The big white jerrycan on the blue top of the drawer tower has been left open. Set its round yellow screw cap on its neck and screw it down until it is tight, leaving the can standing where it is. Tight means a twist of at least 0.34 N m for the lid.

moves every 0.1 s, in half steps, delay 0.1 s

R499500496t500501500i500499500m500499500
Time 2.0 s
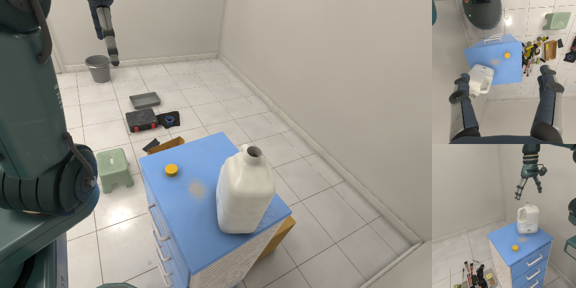C544 R454548361500600500455500589106t500437622i510562623m490562623e450512307

R503512499500498500500t500509500i500491500m500491500
R510534503500494500500t500512500i500488500m500488500
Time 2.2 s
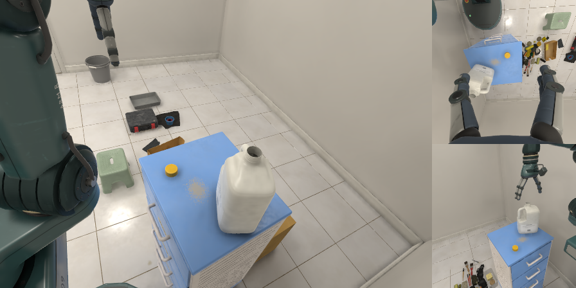C544 R454548361500600500455500589106t500437622i510561623m490561623e450512307

R518558510500488500500t500511499i500489499m500489499
R523580514502484501500t500508499i500490499m500490499
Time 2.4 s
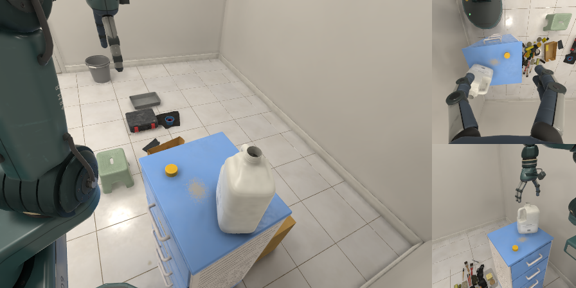C544 R455553362500600500452500588092t500446623i510552624m490552624e451512307

R526590517502482501500t500507500i500490500m500490500
R528592518500482500500t500506500i500495500m500495500
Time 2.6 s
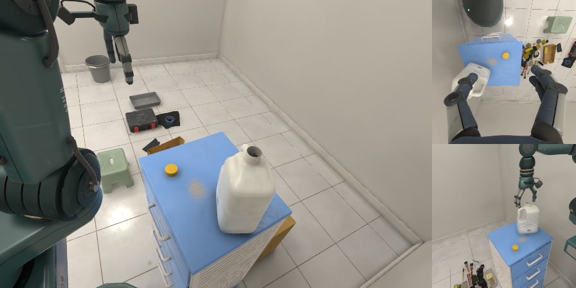C544 R458563364500600500447500585081t500451622i510547623m490547623e453512307

R526592517501482498500t500506500i500495500m500495500
R524594516503480499500t500498500
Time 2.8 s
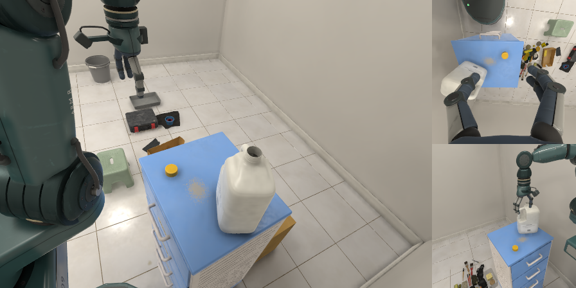C544 R460570366500600500443500582075t500454622i510543623m490543623e454513308

R526592517502482501500t500506501i500490500m500490500
R526592517500482500500t500502500i500499500m500499500
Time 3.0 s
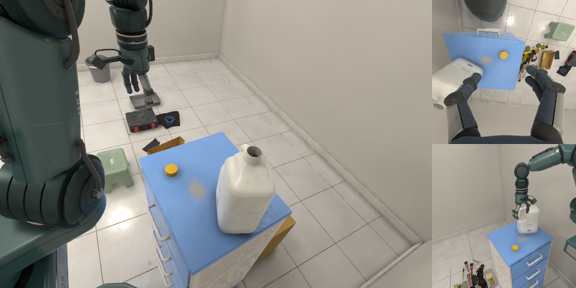C544 R464584369500600500435500576072t500455622i510541623m490541623e456514311

R526592517501482498500t500507500i500496500m500496500
R525592514503482499500t500501499i500504500m500504500
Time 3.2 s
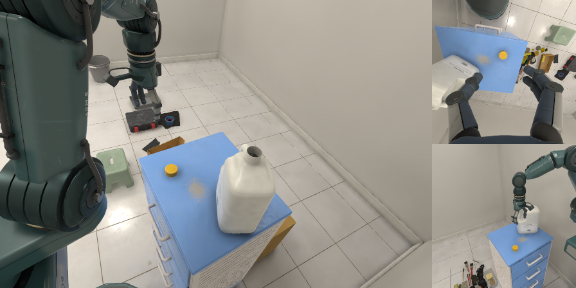C544 R466591371500600499432500573065t500458623i510537623m490537623e458516316

R523594514502482501500i500503500m500503500
R522594516502482501500
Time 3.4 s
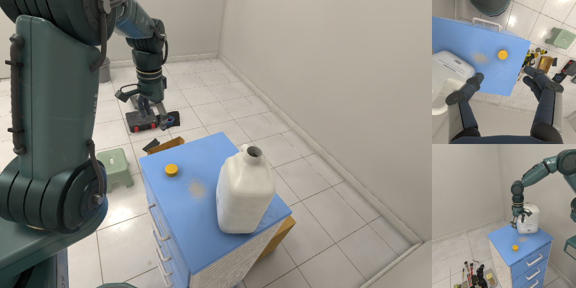C544 R470604373500600500426500567064t500460622i510538623m490538623e460519321

R524592516503482499500t500499500
R525592514503482499500
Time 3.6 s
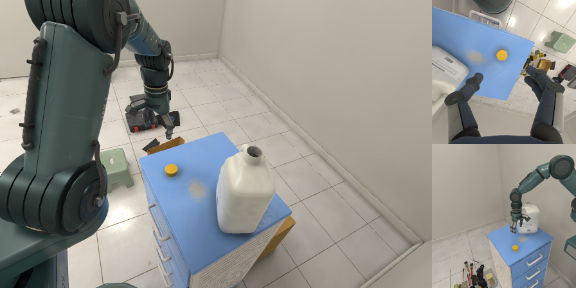C544 R472615375500600500421500562067t500459622i510540623m490540623e462524327

R521594513500482500500
R519594513500482500500
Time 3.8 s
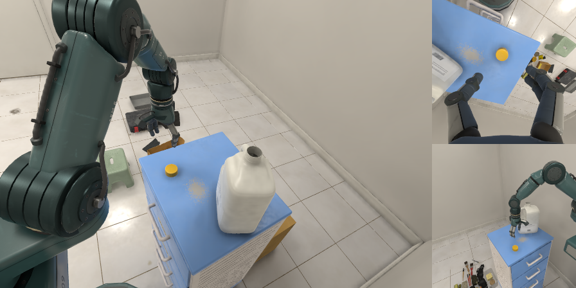C544 R475625377500600500417500556067t500459622i510540623m490540623e465529332

R515586511503482499500
R513576506503484499500
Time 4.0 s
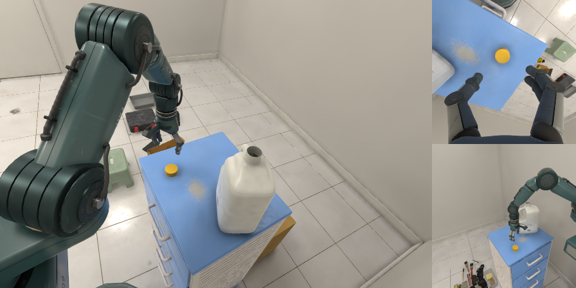C544 R477636379500600499413500550068t500458622i510540623m490540623e467536338

R508558502503488499500
R504542499500492500500
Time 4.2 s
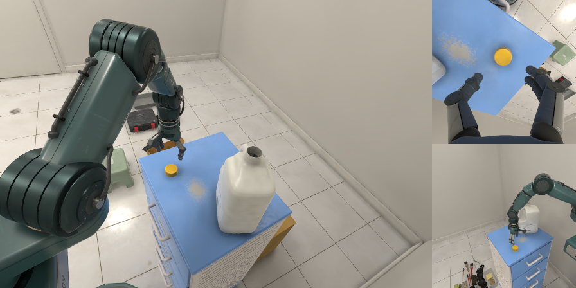C544 R478644380500600500411500545068t500458622i510540623m490540623e468542342

R501526498500496500500
R499514497
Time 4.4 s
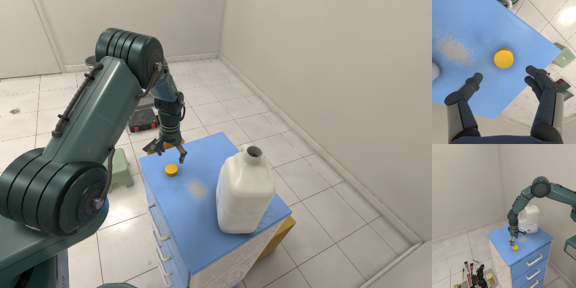C544 R479647380500600500410500543068t500458622i510540623m490540623e469546343

R499506497502498501500
R499502497
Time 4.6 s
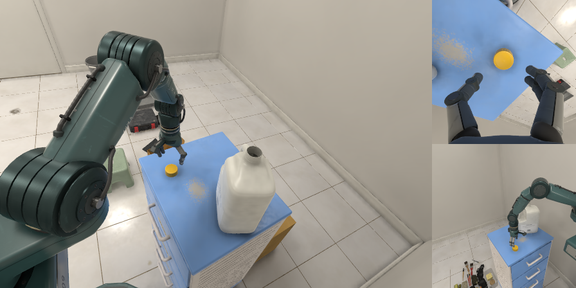C544 R479649380500600500409500542068t500458622i510540623m490540623e469547344

hold
hold
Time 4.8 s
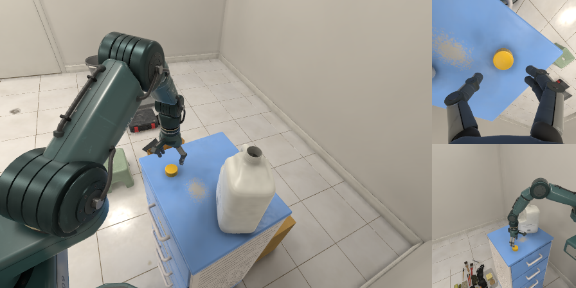C544 R479650380499600500409499542068t500458622i510540623m490540623e469548344

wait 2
R500496494
R498496493
hold
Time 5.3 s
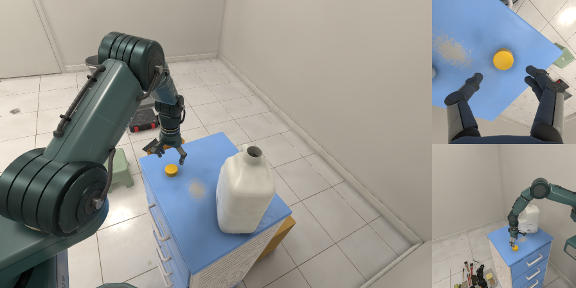C544 R479649380500600500409499542068t500458622i510540623m490540623e470548344

hold
R499502497t500501500i500499500m500499500
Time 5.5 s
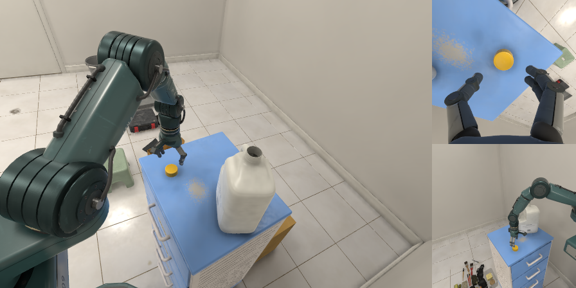C544 R479649380500600500409499542068t500458622i510540623m490540623e469547344

R499524496t500505500i500495500m500495500
R499546496501500498500
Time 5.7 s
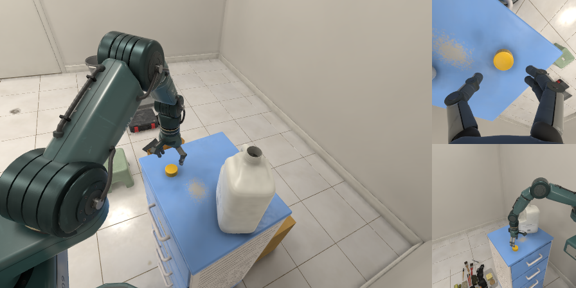C544 R479650380500600500409499542067t500459622i510540623m490540623e469548344

R497554495i500495500m500495500
R497550495t500502500i500495500m500495500
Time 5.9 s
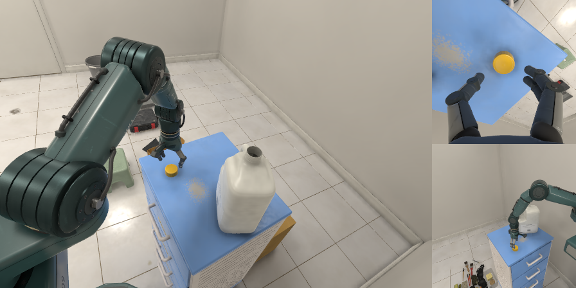C544 R479655380500600500409500542061t500462622i510537623m490537623e470551346

R499540496i500495500m500495500
R499528496t500504500i500495500m500495500
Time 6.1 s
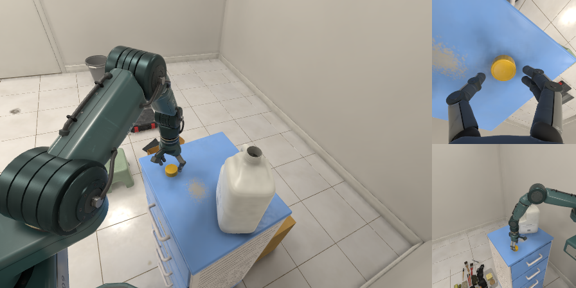C544 R478660379500600500409500542057t500463622i510535623m490535623e470556347

R499518496t500505500i500495500m500495500
R499510497t500505500i500495500m500495500
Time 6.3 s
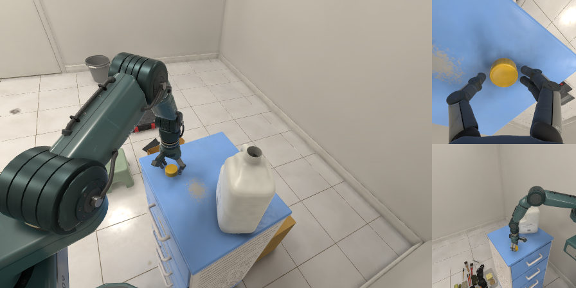C544 R478663379500600500409500542055t500464622i510533623m490533623e470559348

Rt500505500i500495500m500495500
Rt500505500i500495500m500495500
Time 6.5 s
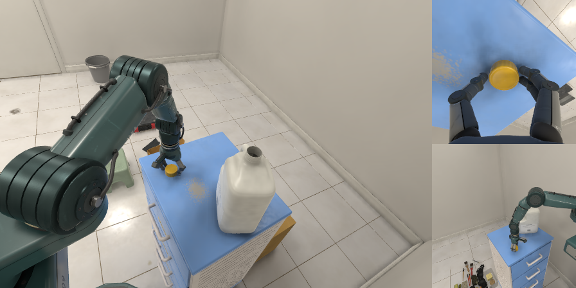C544 R478665379500600500409500542047t500467622i510529623m490529623e470560348

Rt500505500i500495500m500495500
Rt500499500i500495500m500500499
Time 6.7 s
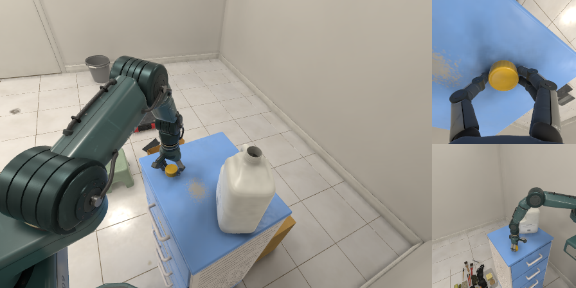C544 R478665379500600500409500542043t500470622i510526623m490527623e470560348

Rt500508499i500495499m500494499
Rt500517496i500489497m500488497
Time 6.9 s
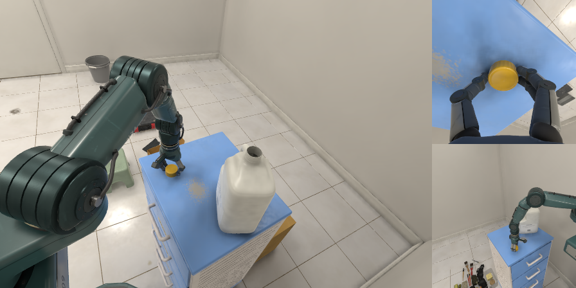C544 R478665379500600500409500542043t500469622i510525623m490527623e470560348

Rt500525492i500484495m500483495
Rt500523493m500483496
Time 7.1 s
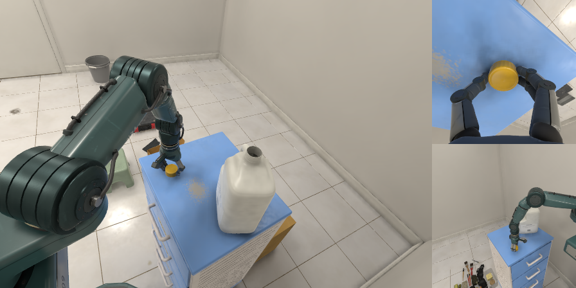C544 R478665379500600500409500542040t500471622i510525623m490526623e470560348

R499494497t500523493i500483495m500482495
R499474497500496500500
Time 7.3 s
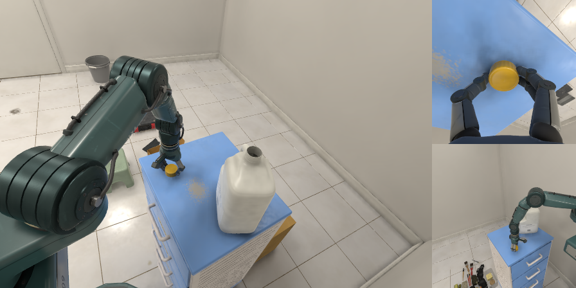C544 R478665379500600500409500542039t500472622i510525623m490526623e470560348

R499450496500492500500
R502422494500488500500
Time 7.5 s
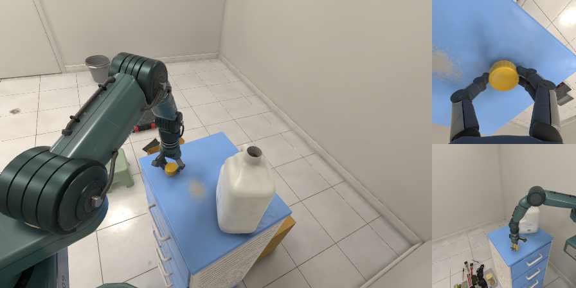C544 R478662379500600500408500540039t500472622i510525623m490526623e470558348

R507404492500484500500
R509396490500482500500
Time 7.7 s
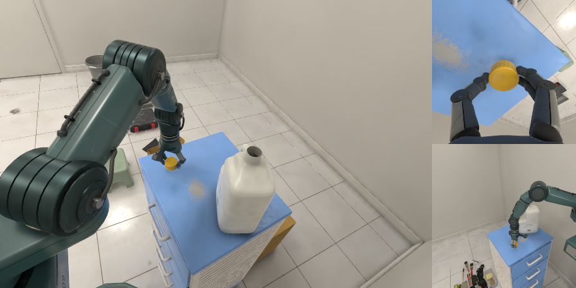C544 R479655379500600501407500537039t500472622i510525623m490526623e470552346

R512396489500482500500
R519396487498484499500
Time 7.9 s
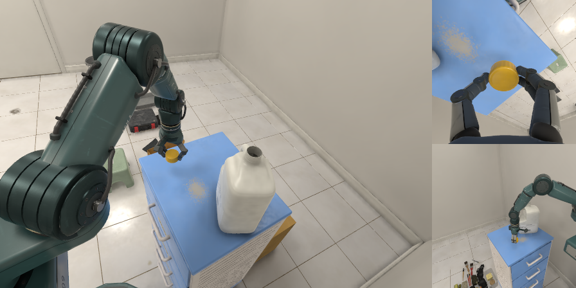C544 R480641378500600501404500529039t500472622i510525623m490526623e470543341

R522398484497484501500
R527402481499482502500
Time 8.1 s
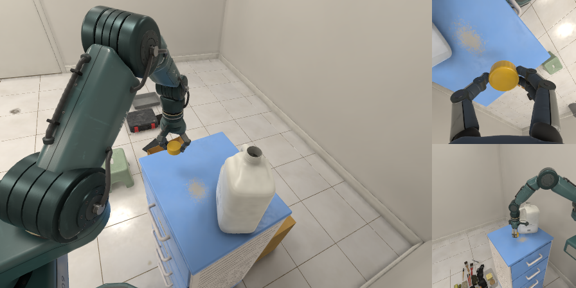C544 R482630377501600500403500523039t500472622i510525623m490526623e470536336

R535404478500482500500
R542406474500484500500
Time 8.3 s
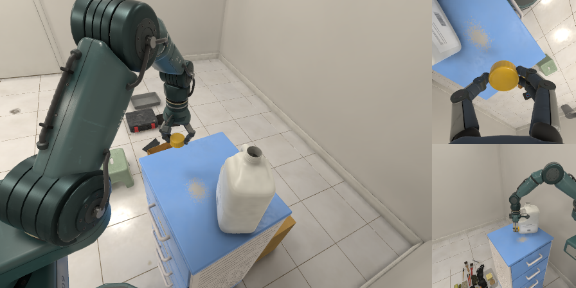C544 R486620375500600501401500516039t500472622i510525623m490526623e470531331

R545410473500484500500
R552416469498482499500
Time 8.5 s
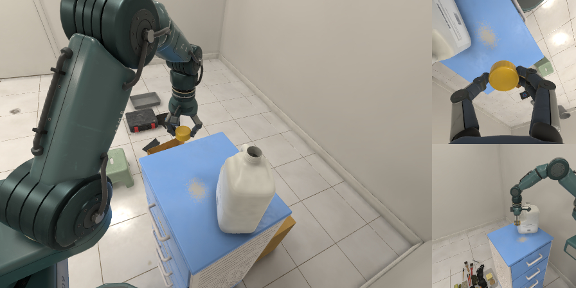C544 R491609373500600501401500510039t500472622i510525623m490526623e472527325

R560422465498482499500
R566432460500484500500
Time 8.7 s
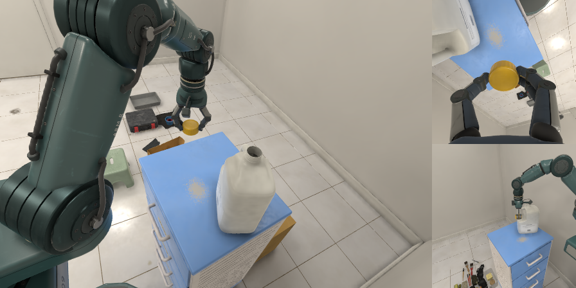C544 R497601369500600500400500503039t500472622i510525623m490526623e473524321

R571440456500484500500
R578446454500482500500
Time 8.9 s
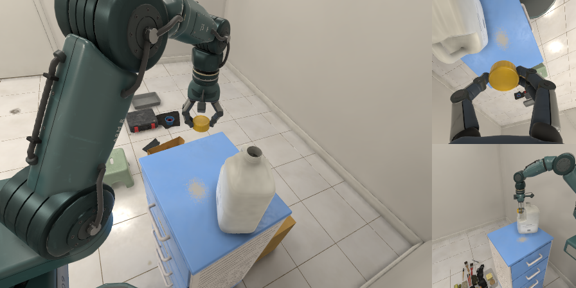C544 R504594365500600500400500497039t500472622i510525623m490526623e475523317

R581456453500482500500
R584468450501482498500
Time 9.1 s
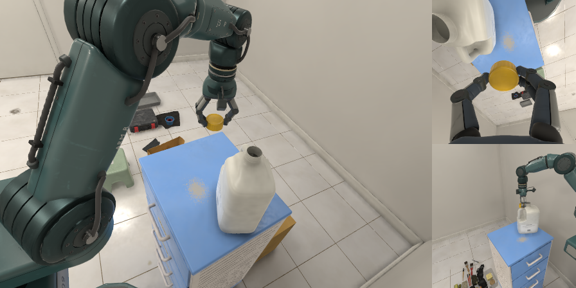C544 R511589362500600500400500492039t500472622i510525623m490526623e479523314

R586476450501484498500
R578484454500486500500
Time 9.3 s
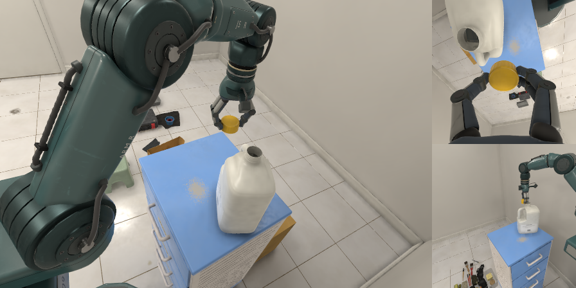C544 R522585355500600501401500484039t500472622i510525623m490526623e483524311

R566492460500488500500
R547496471499490497500
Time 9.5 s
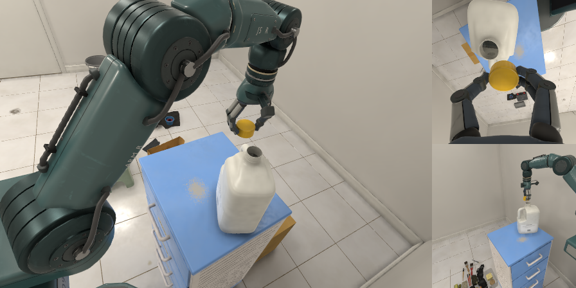C544 R531584351499600500402499479039t500472622i510525623m490526623e488526310

R532498479499492497500
R518498485
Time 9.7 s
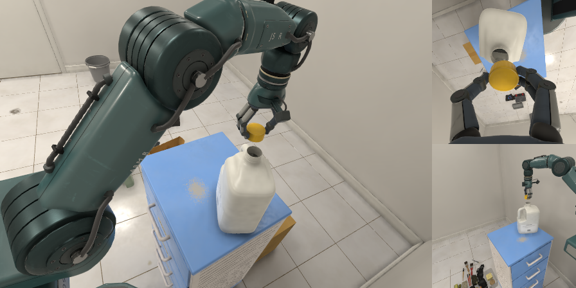C544 R536583348500600500403500475039t500472622i510525623m490526623e491528310

R509500490
hold
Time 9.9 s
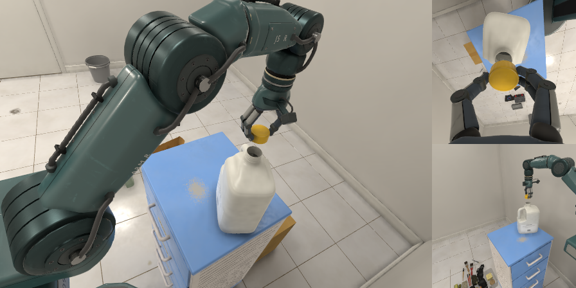C544 R537583347500600500403500474039t500472622i510525623m490526623e493529309

hold
hold
hold
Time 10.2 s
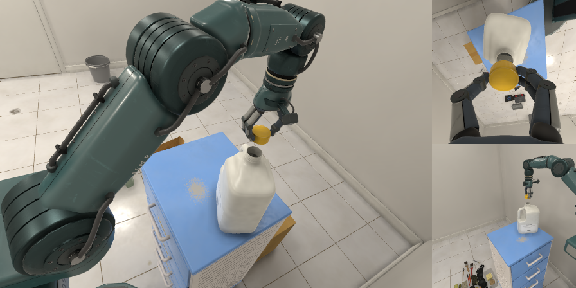C544 R538584347500600500403500474039t500472622i510525623m490526623e493530309

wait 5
R498514493
R497530491
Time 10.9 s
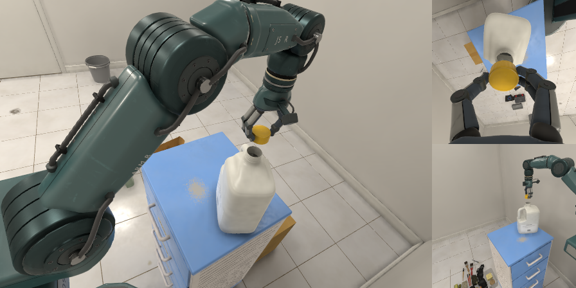C544 R538584347500600500403500474039t500472622i510525623m490526623e493530309

R497534491
R498530493
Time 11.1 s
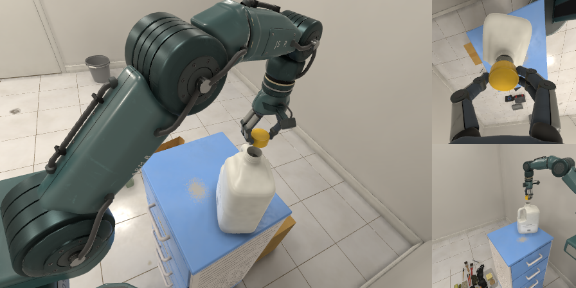C544 R537587347500600500403500474039t500472622i510525623m490526623e493529309

R499526496
R499522497
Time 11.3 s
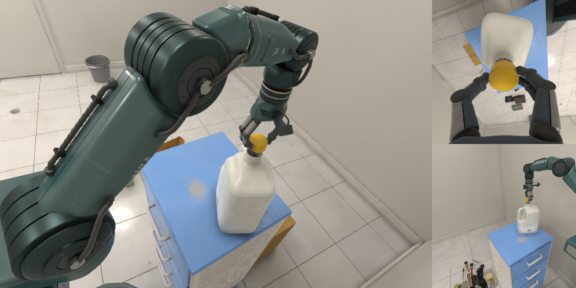C544 R537590346500600500403500474039t500472622i510525623m490526623e493529308

R499518497
R497512497
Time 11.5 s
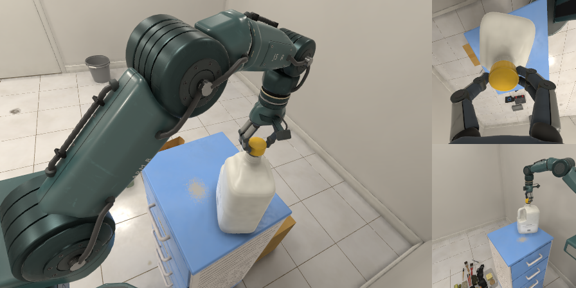C544 R537593346500600500403500474039t500472622i510525623m490526623e493530308

R497508497
R499506496
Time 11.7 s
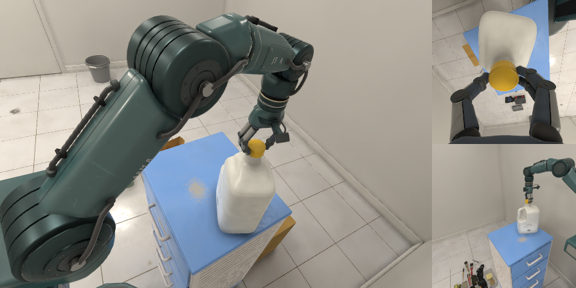C544 R537595346500600500403500474039t500472622i510525623m490526623e494530308

hold
hold
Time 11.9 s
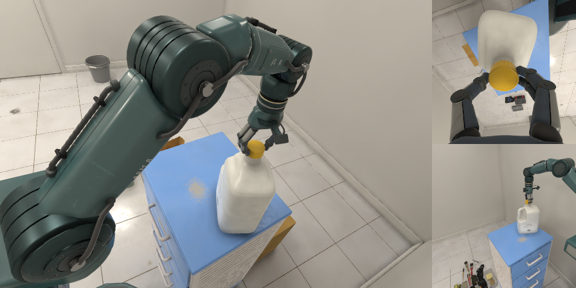C544 R537595346500600500403500474039t500472622i510525623m490526623e494530308

hold
R497502497t500518495i500486496m500486497
R497506497t500514497i500489497m500489498
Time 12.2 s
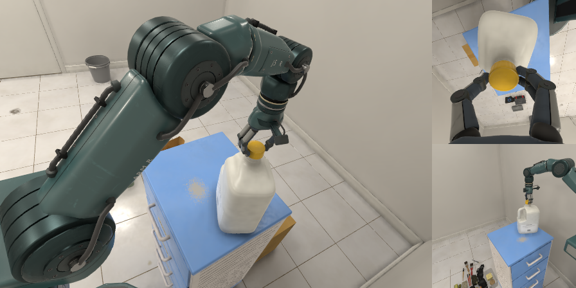C544 R537596346500600500403500474039t500472622i510525623m490526623e494530308

R499508496t500511498i500491498m500491499
R499508496t500509498i500492498m500493499
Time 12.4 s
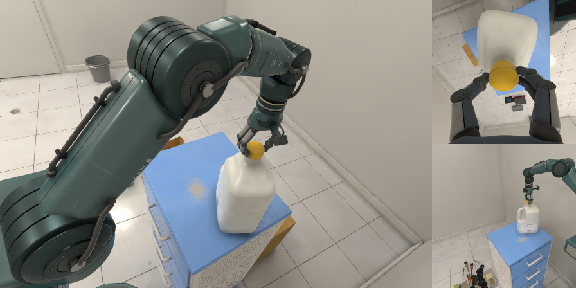C544 R537596346501600500403500474039t500472622i510525623m490526623e494530308

R499506496t500508498i500493498
R499504497t500507499i500494499m500494499
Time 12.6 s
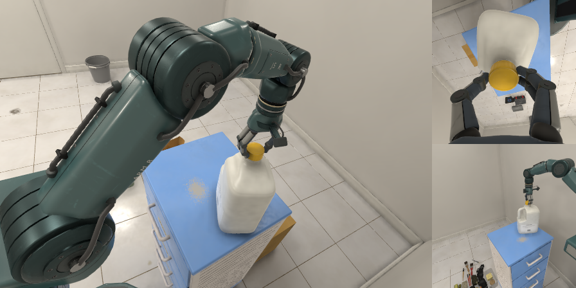C544 R537597346500600500403500474040t500471622i510525623m490526623e494530309

R499504497t500507499i500495499m500495499
Rt500506499
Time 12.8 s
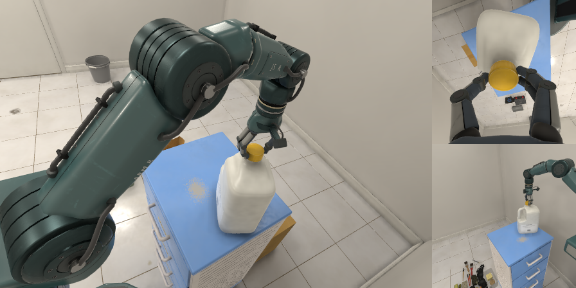C544 R537598346500600500403500474041t500471622i510525623m490526623e494531309

R499502496
R499500496i500495499
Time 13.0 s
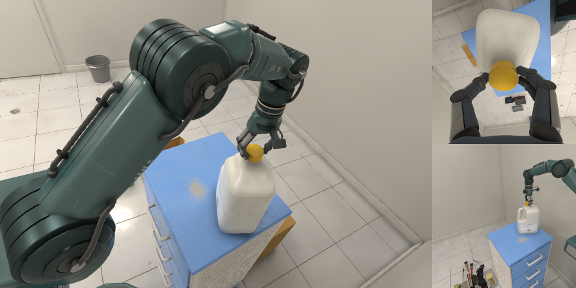C544 R537599346500600500403500474041t500471622i510525623m490526623e494531309

hold
Rt500506499i500496499m500496500
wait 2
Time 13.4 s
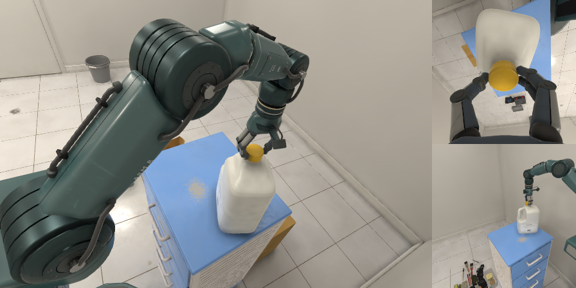C544 R537599346500600500403500474041t500470622i510525623m490527623e494531309

R499500497502522501500t500512498i500491498m500491498
R497500497502548501500t500521494i500484496m500484496
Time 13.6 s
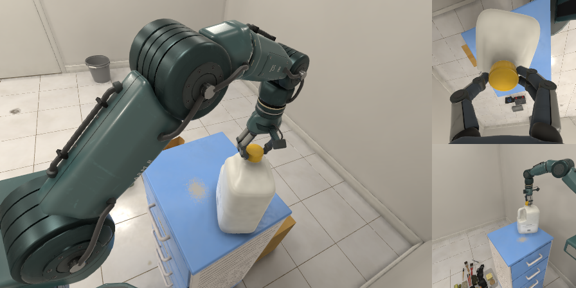C544 R537599346500600500403500476041t500471622i510525623m490527623e494531309

R497500497500574500500t500528490i500478493m500478493
R496500499500592500500
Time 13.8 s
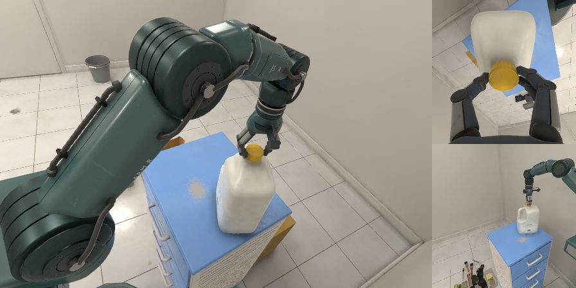C544 R537599346500600501400500498039t500472622i510525623m490526623e494530309

R496500499500600500500
R496500499500602500500
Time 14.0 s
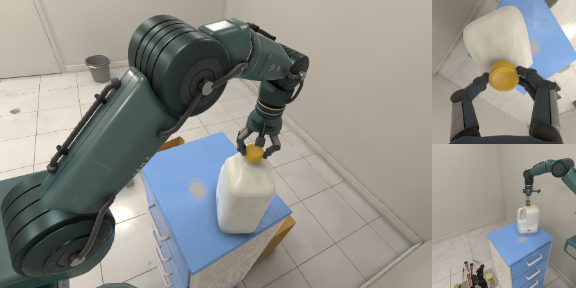C544 R537599346500600500403500525039t500472622i510524623m490526623e494530309

R498500499500604500500m500479494
R498500499500602500500
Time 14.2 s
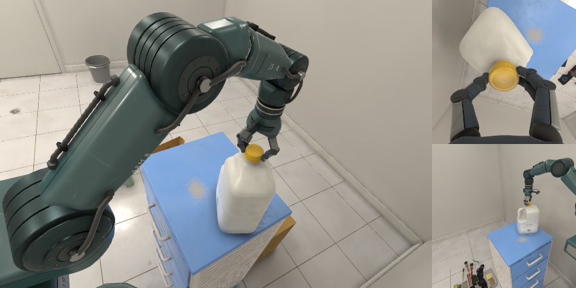C544 R537599347500600500425500566039t500472622i510524623m490526623e493530310

R498500499500602500500
R498500499502602501500
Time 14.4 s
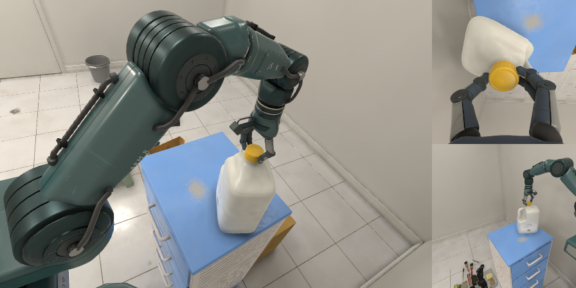C544 R537599347500600500455500589039t500472622i510524623m490526623e493530311

R500500500502602501500
R500500500500602500500
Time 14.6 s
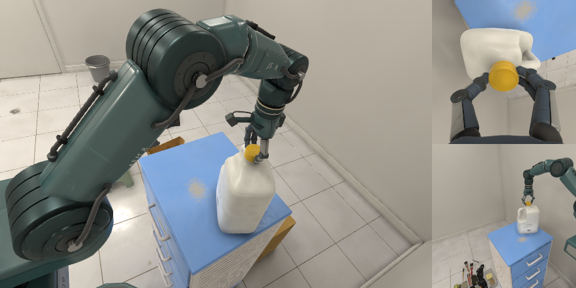C544 R537599347500600500483500598039t500472622i510524623m490526623e492529312

R500500500500602500500
R501500498500602500500
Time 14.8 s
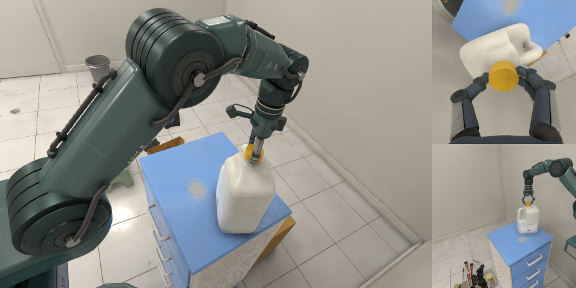C544 R537599347500600500520500598039t500472622i510524623m490525623e492529313

R501500498500604500500
R501500498500604500500
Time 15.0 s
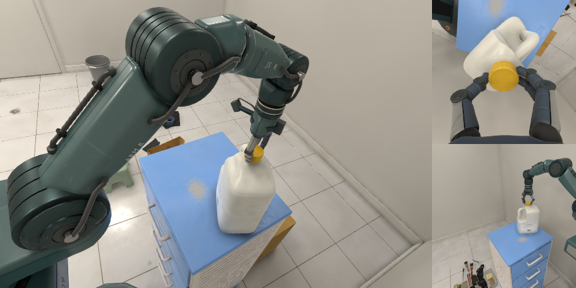C544 R537599347500600500563500578039t500472622i510524623m490525623e492529314

R501500498500602500500
R501500496500602500500
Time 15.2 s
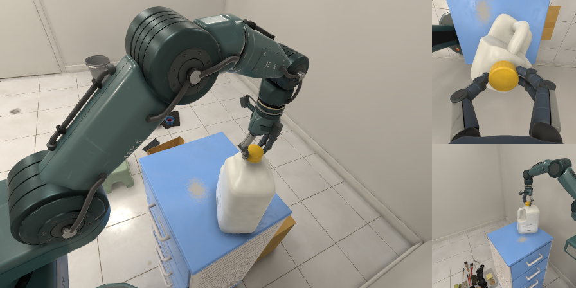C544 R537599347500600500588500548039t500472622i510524623m490526623e491530314

R501500496500602500500
R501500496500600500500
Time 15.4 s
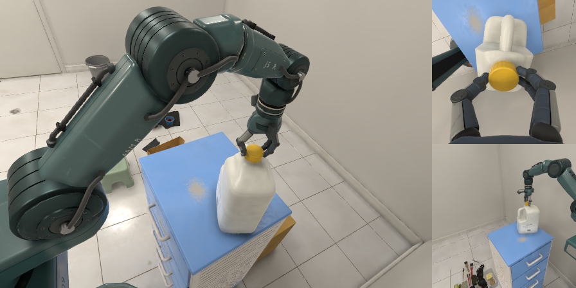C544 R538599347500600500599500512039t500472622i510524623m490525623e491530315

R501500496501594498500
R501500496501586498500
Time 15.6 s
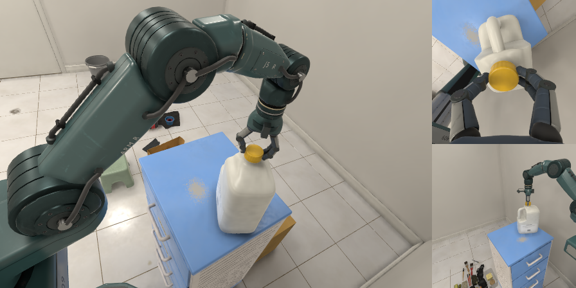C544 R538599347500600500597500476039t500472622i510524623m490526623e491530316

R501500496500568500500
R501500496500548500500
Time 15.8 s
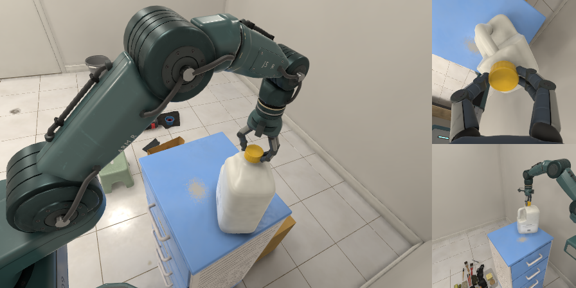C544 R538599347500600500585500448039t500472622i510524623m490526623e490530316

R501500496500526500500
hold
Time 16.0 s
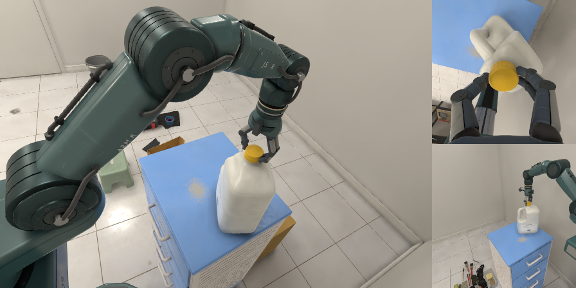C544 R538599347500600500577500436039t500472622i510524623m490526623e490530317

hold
R499500496502516501500
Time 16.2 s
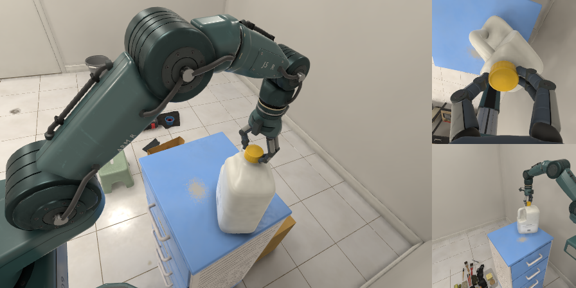C544 R538599347500600500576500434039t500472622i510524623m490526623e490530317

R499502496502532501500
R499504496500536500500
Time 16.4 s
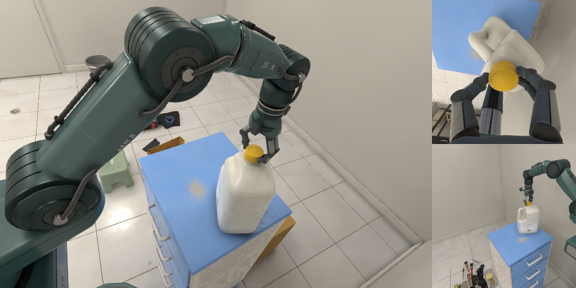C544 R538599347500600500572500431039t500472622i510524623m490526623e490530317

R497504495500538500500
R497504495500538500500
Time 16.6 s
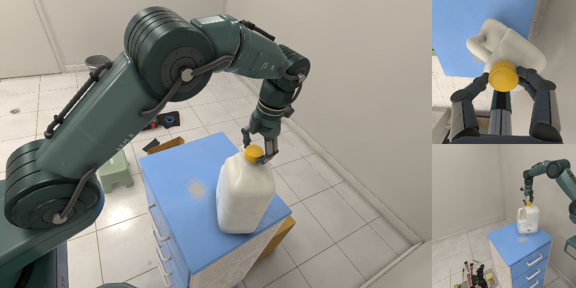C544 R538600347500600500559500420039t500472622i510524623m490526623e490530317

R497504495500538500500
R497504495500538500500
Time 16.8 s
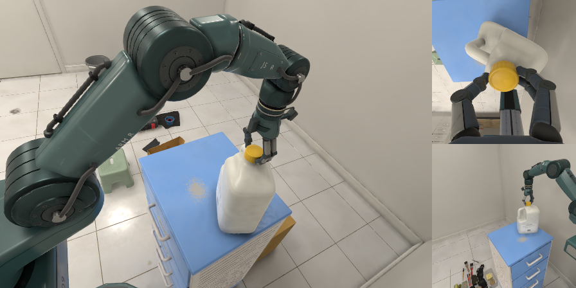C544 R538600347500600500548500412039t500472622i510524623m490526623e489530317

R497504495500538500500
R497504495500532500500
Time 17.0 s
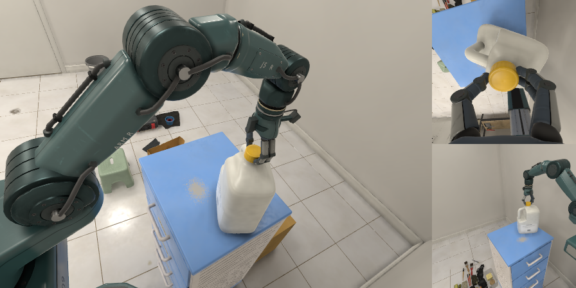C544 R538600347500600500535500406039t500472622i510524623m490526623e489530317

R497504495499524502500
R497504495499516502500
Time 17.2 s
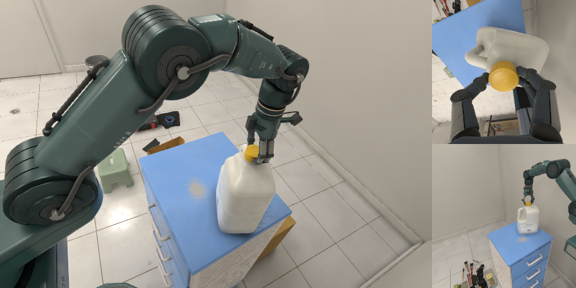C544 R538600347501600500526500403039t500472622i510524623m490526623e489530317

hold
hold
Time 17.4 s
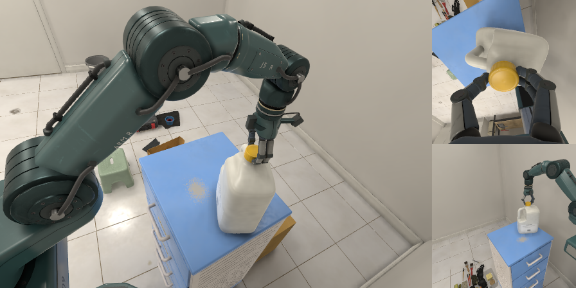C544 R538600347500600500522500403039t500472622i510524623m490526623e489530318

R497502495t500521494i500484496m500484496
R497500495t500507499i500494499m500494499
R497498495t500499500i500501500m500501500
R497494495t500498500i500502500m500502500
R497490495t500497500i500503500m500503500
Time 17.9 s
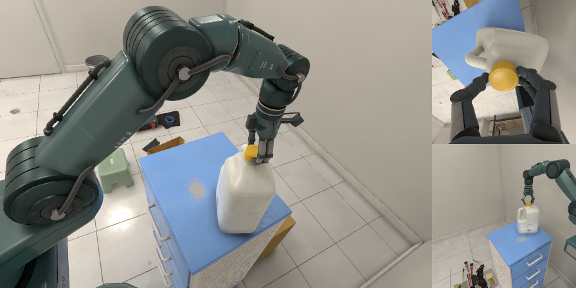C544 R538599347500600500522500402041t500470622i510525623m490527623e489530317

R497480495t500497500i500504500m500504500
R496464494t500488500i500514500m500512500
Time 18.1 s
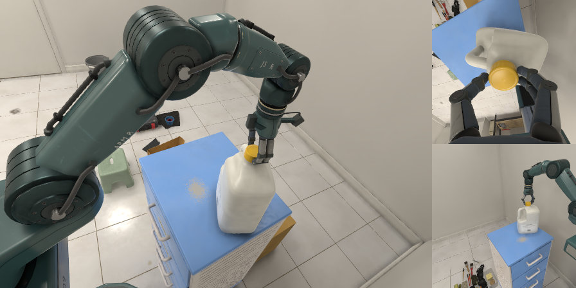C544 R538599347500600500521500402045t500469622i510527623m490528623e489530317

R494450494t500484500i500519500m500518500
R490436491t500487500m500515500
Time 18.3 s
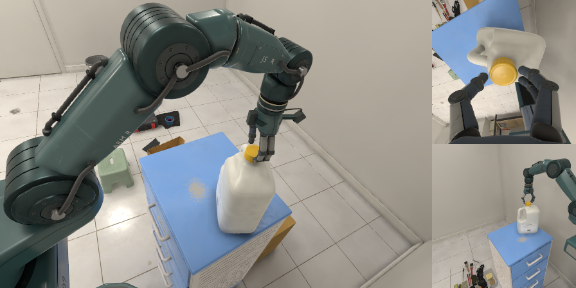C544 R537595346500600500521500402052t500465622i510531623m490532623e488529317

R487428487
R483432486
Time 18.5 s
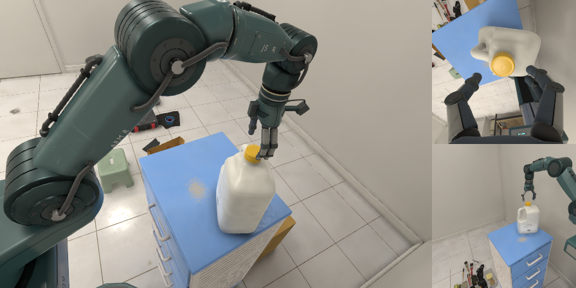C544 R537589346500600500521500402074t500455622i510543623m490543623e487528316

R483444486
R489462488
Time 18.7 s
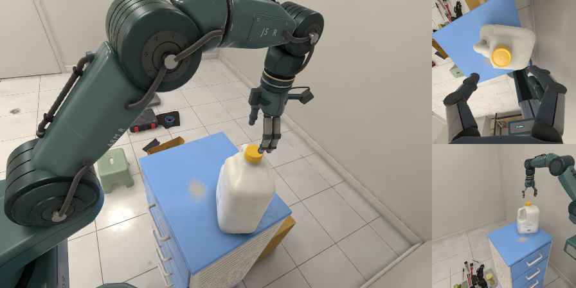C544 R535581345500600500521500402079t500453622i510546623m490546623e485526315

R494478492
R496490494
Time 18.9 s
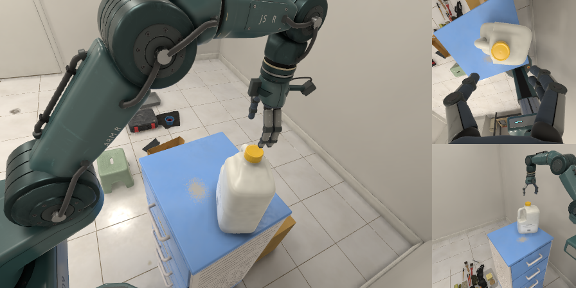C544 R534576344500600500521500402080t500453622i510547623m490546623e484525314

hold
hold
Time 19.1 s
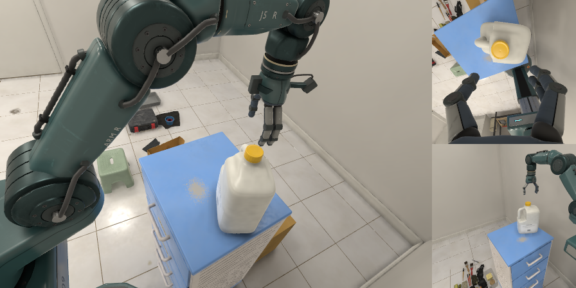C544 R534575344500600500521500402080t500452622i510547623m490546623e484524314

hold
hold
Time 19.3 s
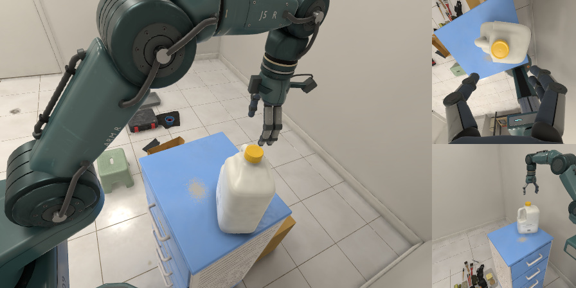C544 R534575344500600500521500402080t500452622i510547623m490546623e484524314

hold
hold
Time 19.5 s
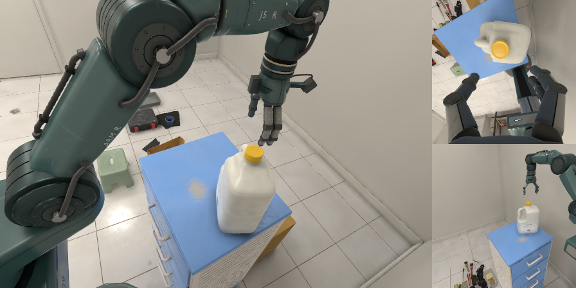C544 R533575344500600500521500402080t500452622i510547623m490546623e484524314

hold
hold
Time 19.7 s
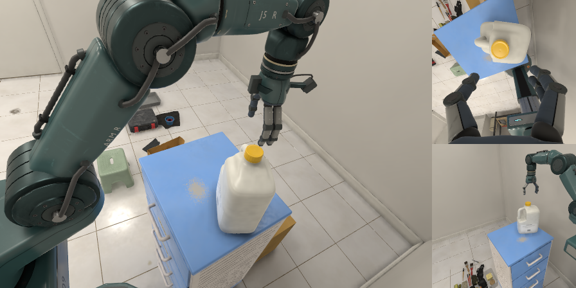C544 R533575344500600500521500402080t500452622i510547623m490546623e484524314

hold
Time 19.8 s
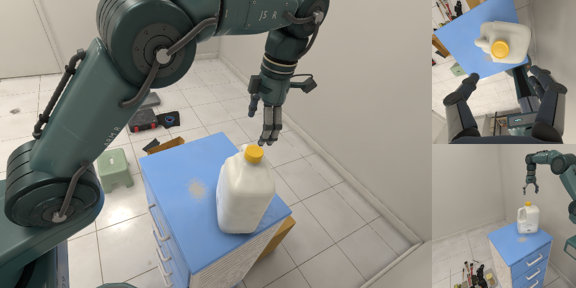C544 R534575344500600500521500402080t500452622i510547623m490546623e484524314

hold
hold
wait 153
done
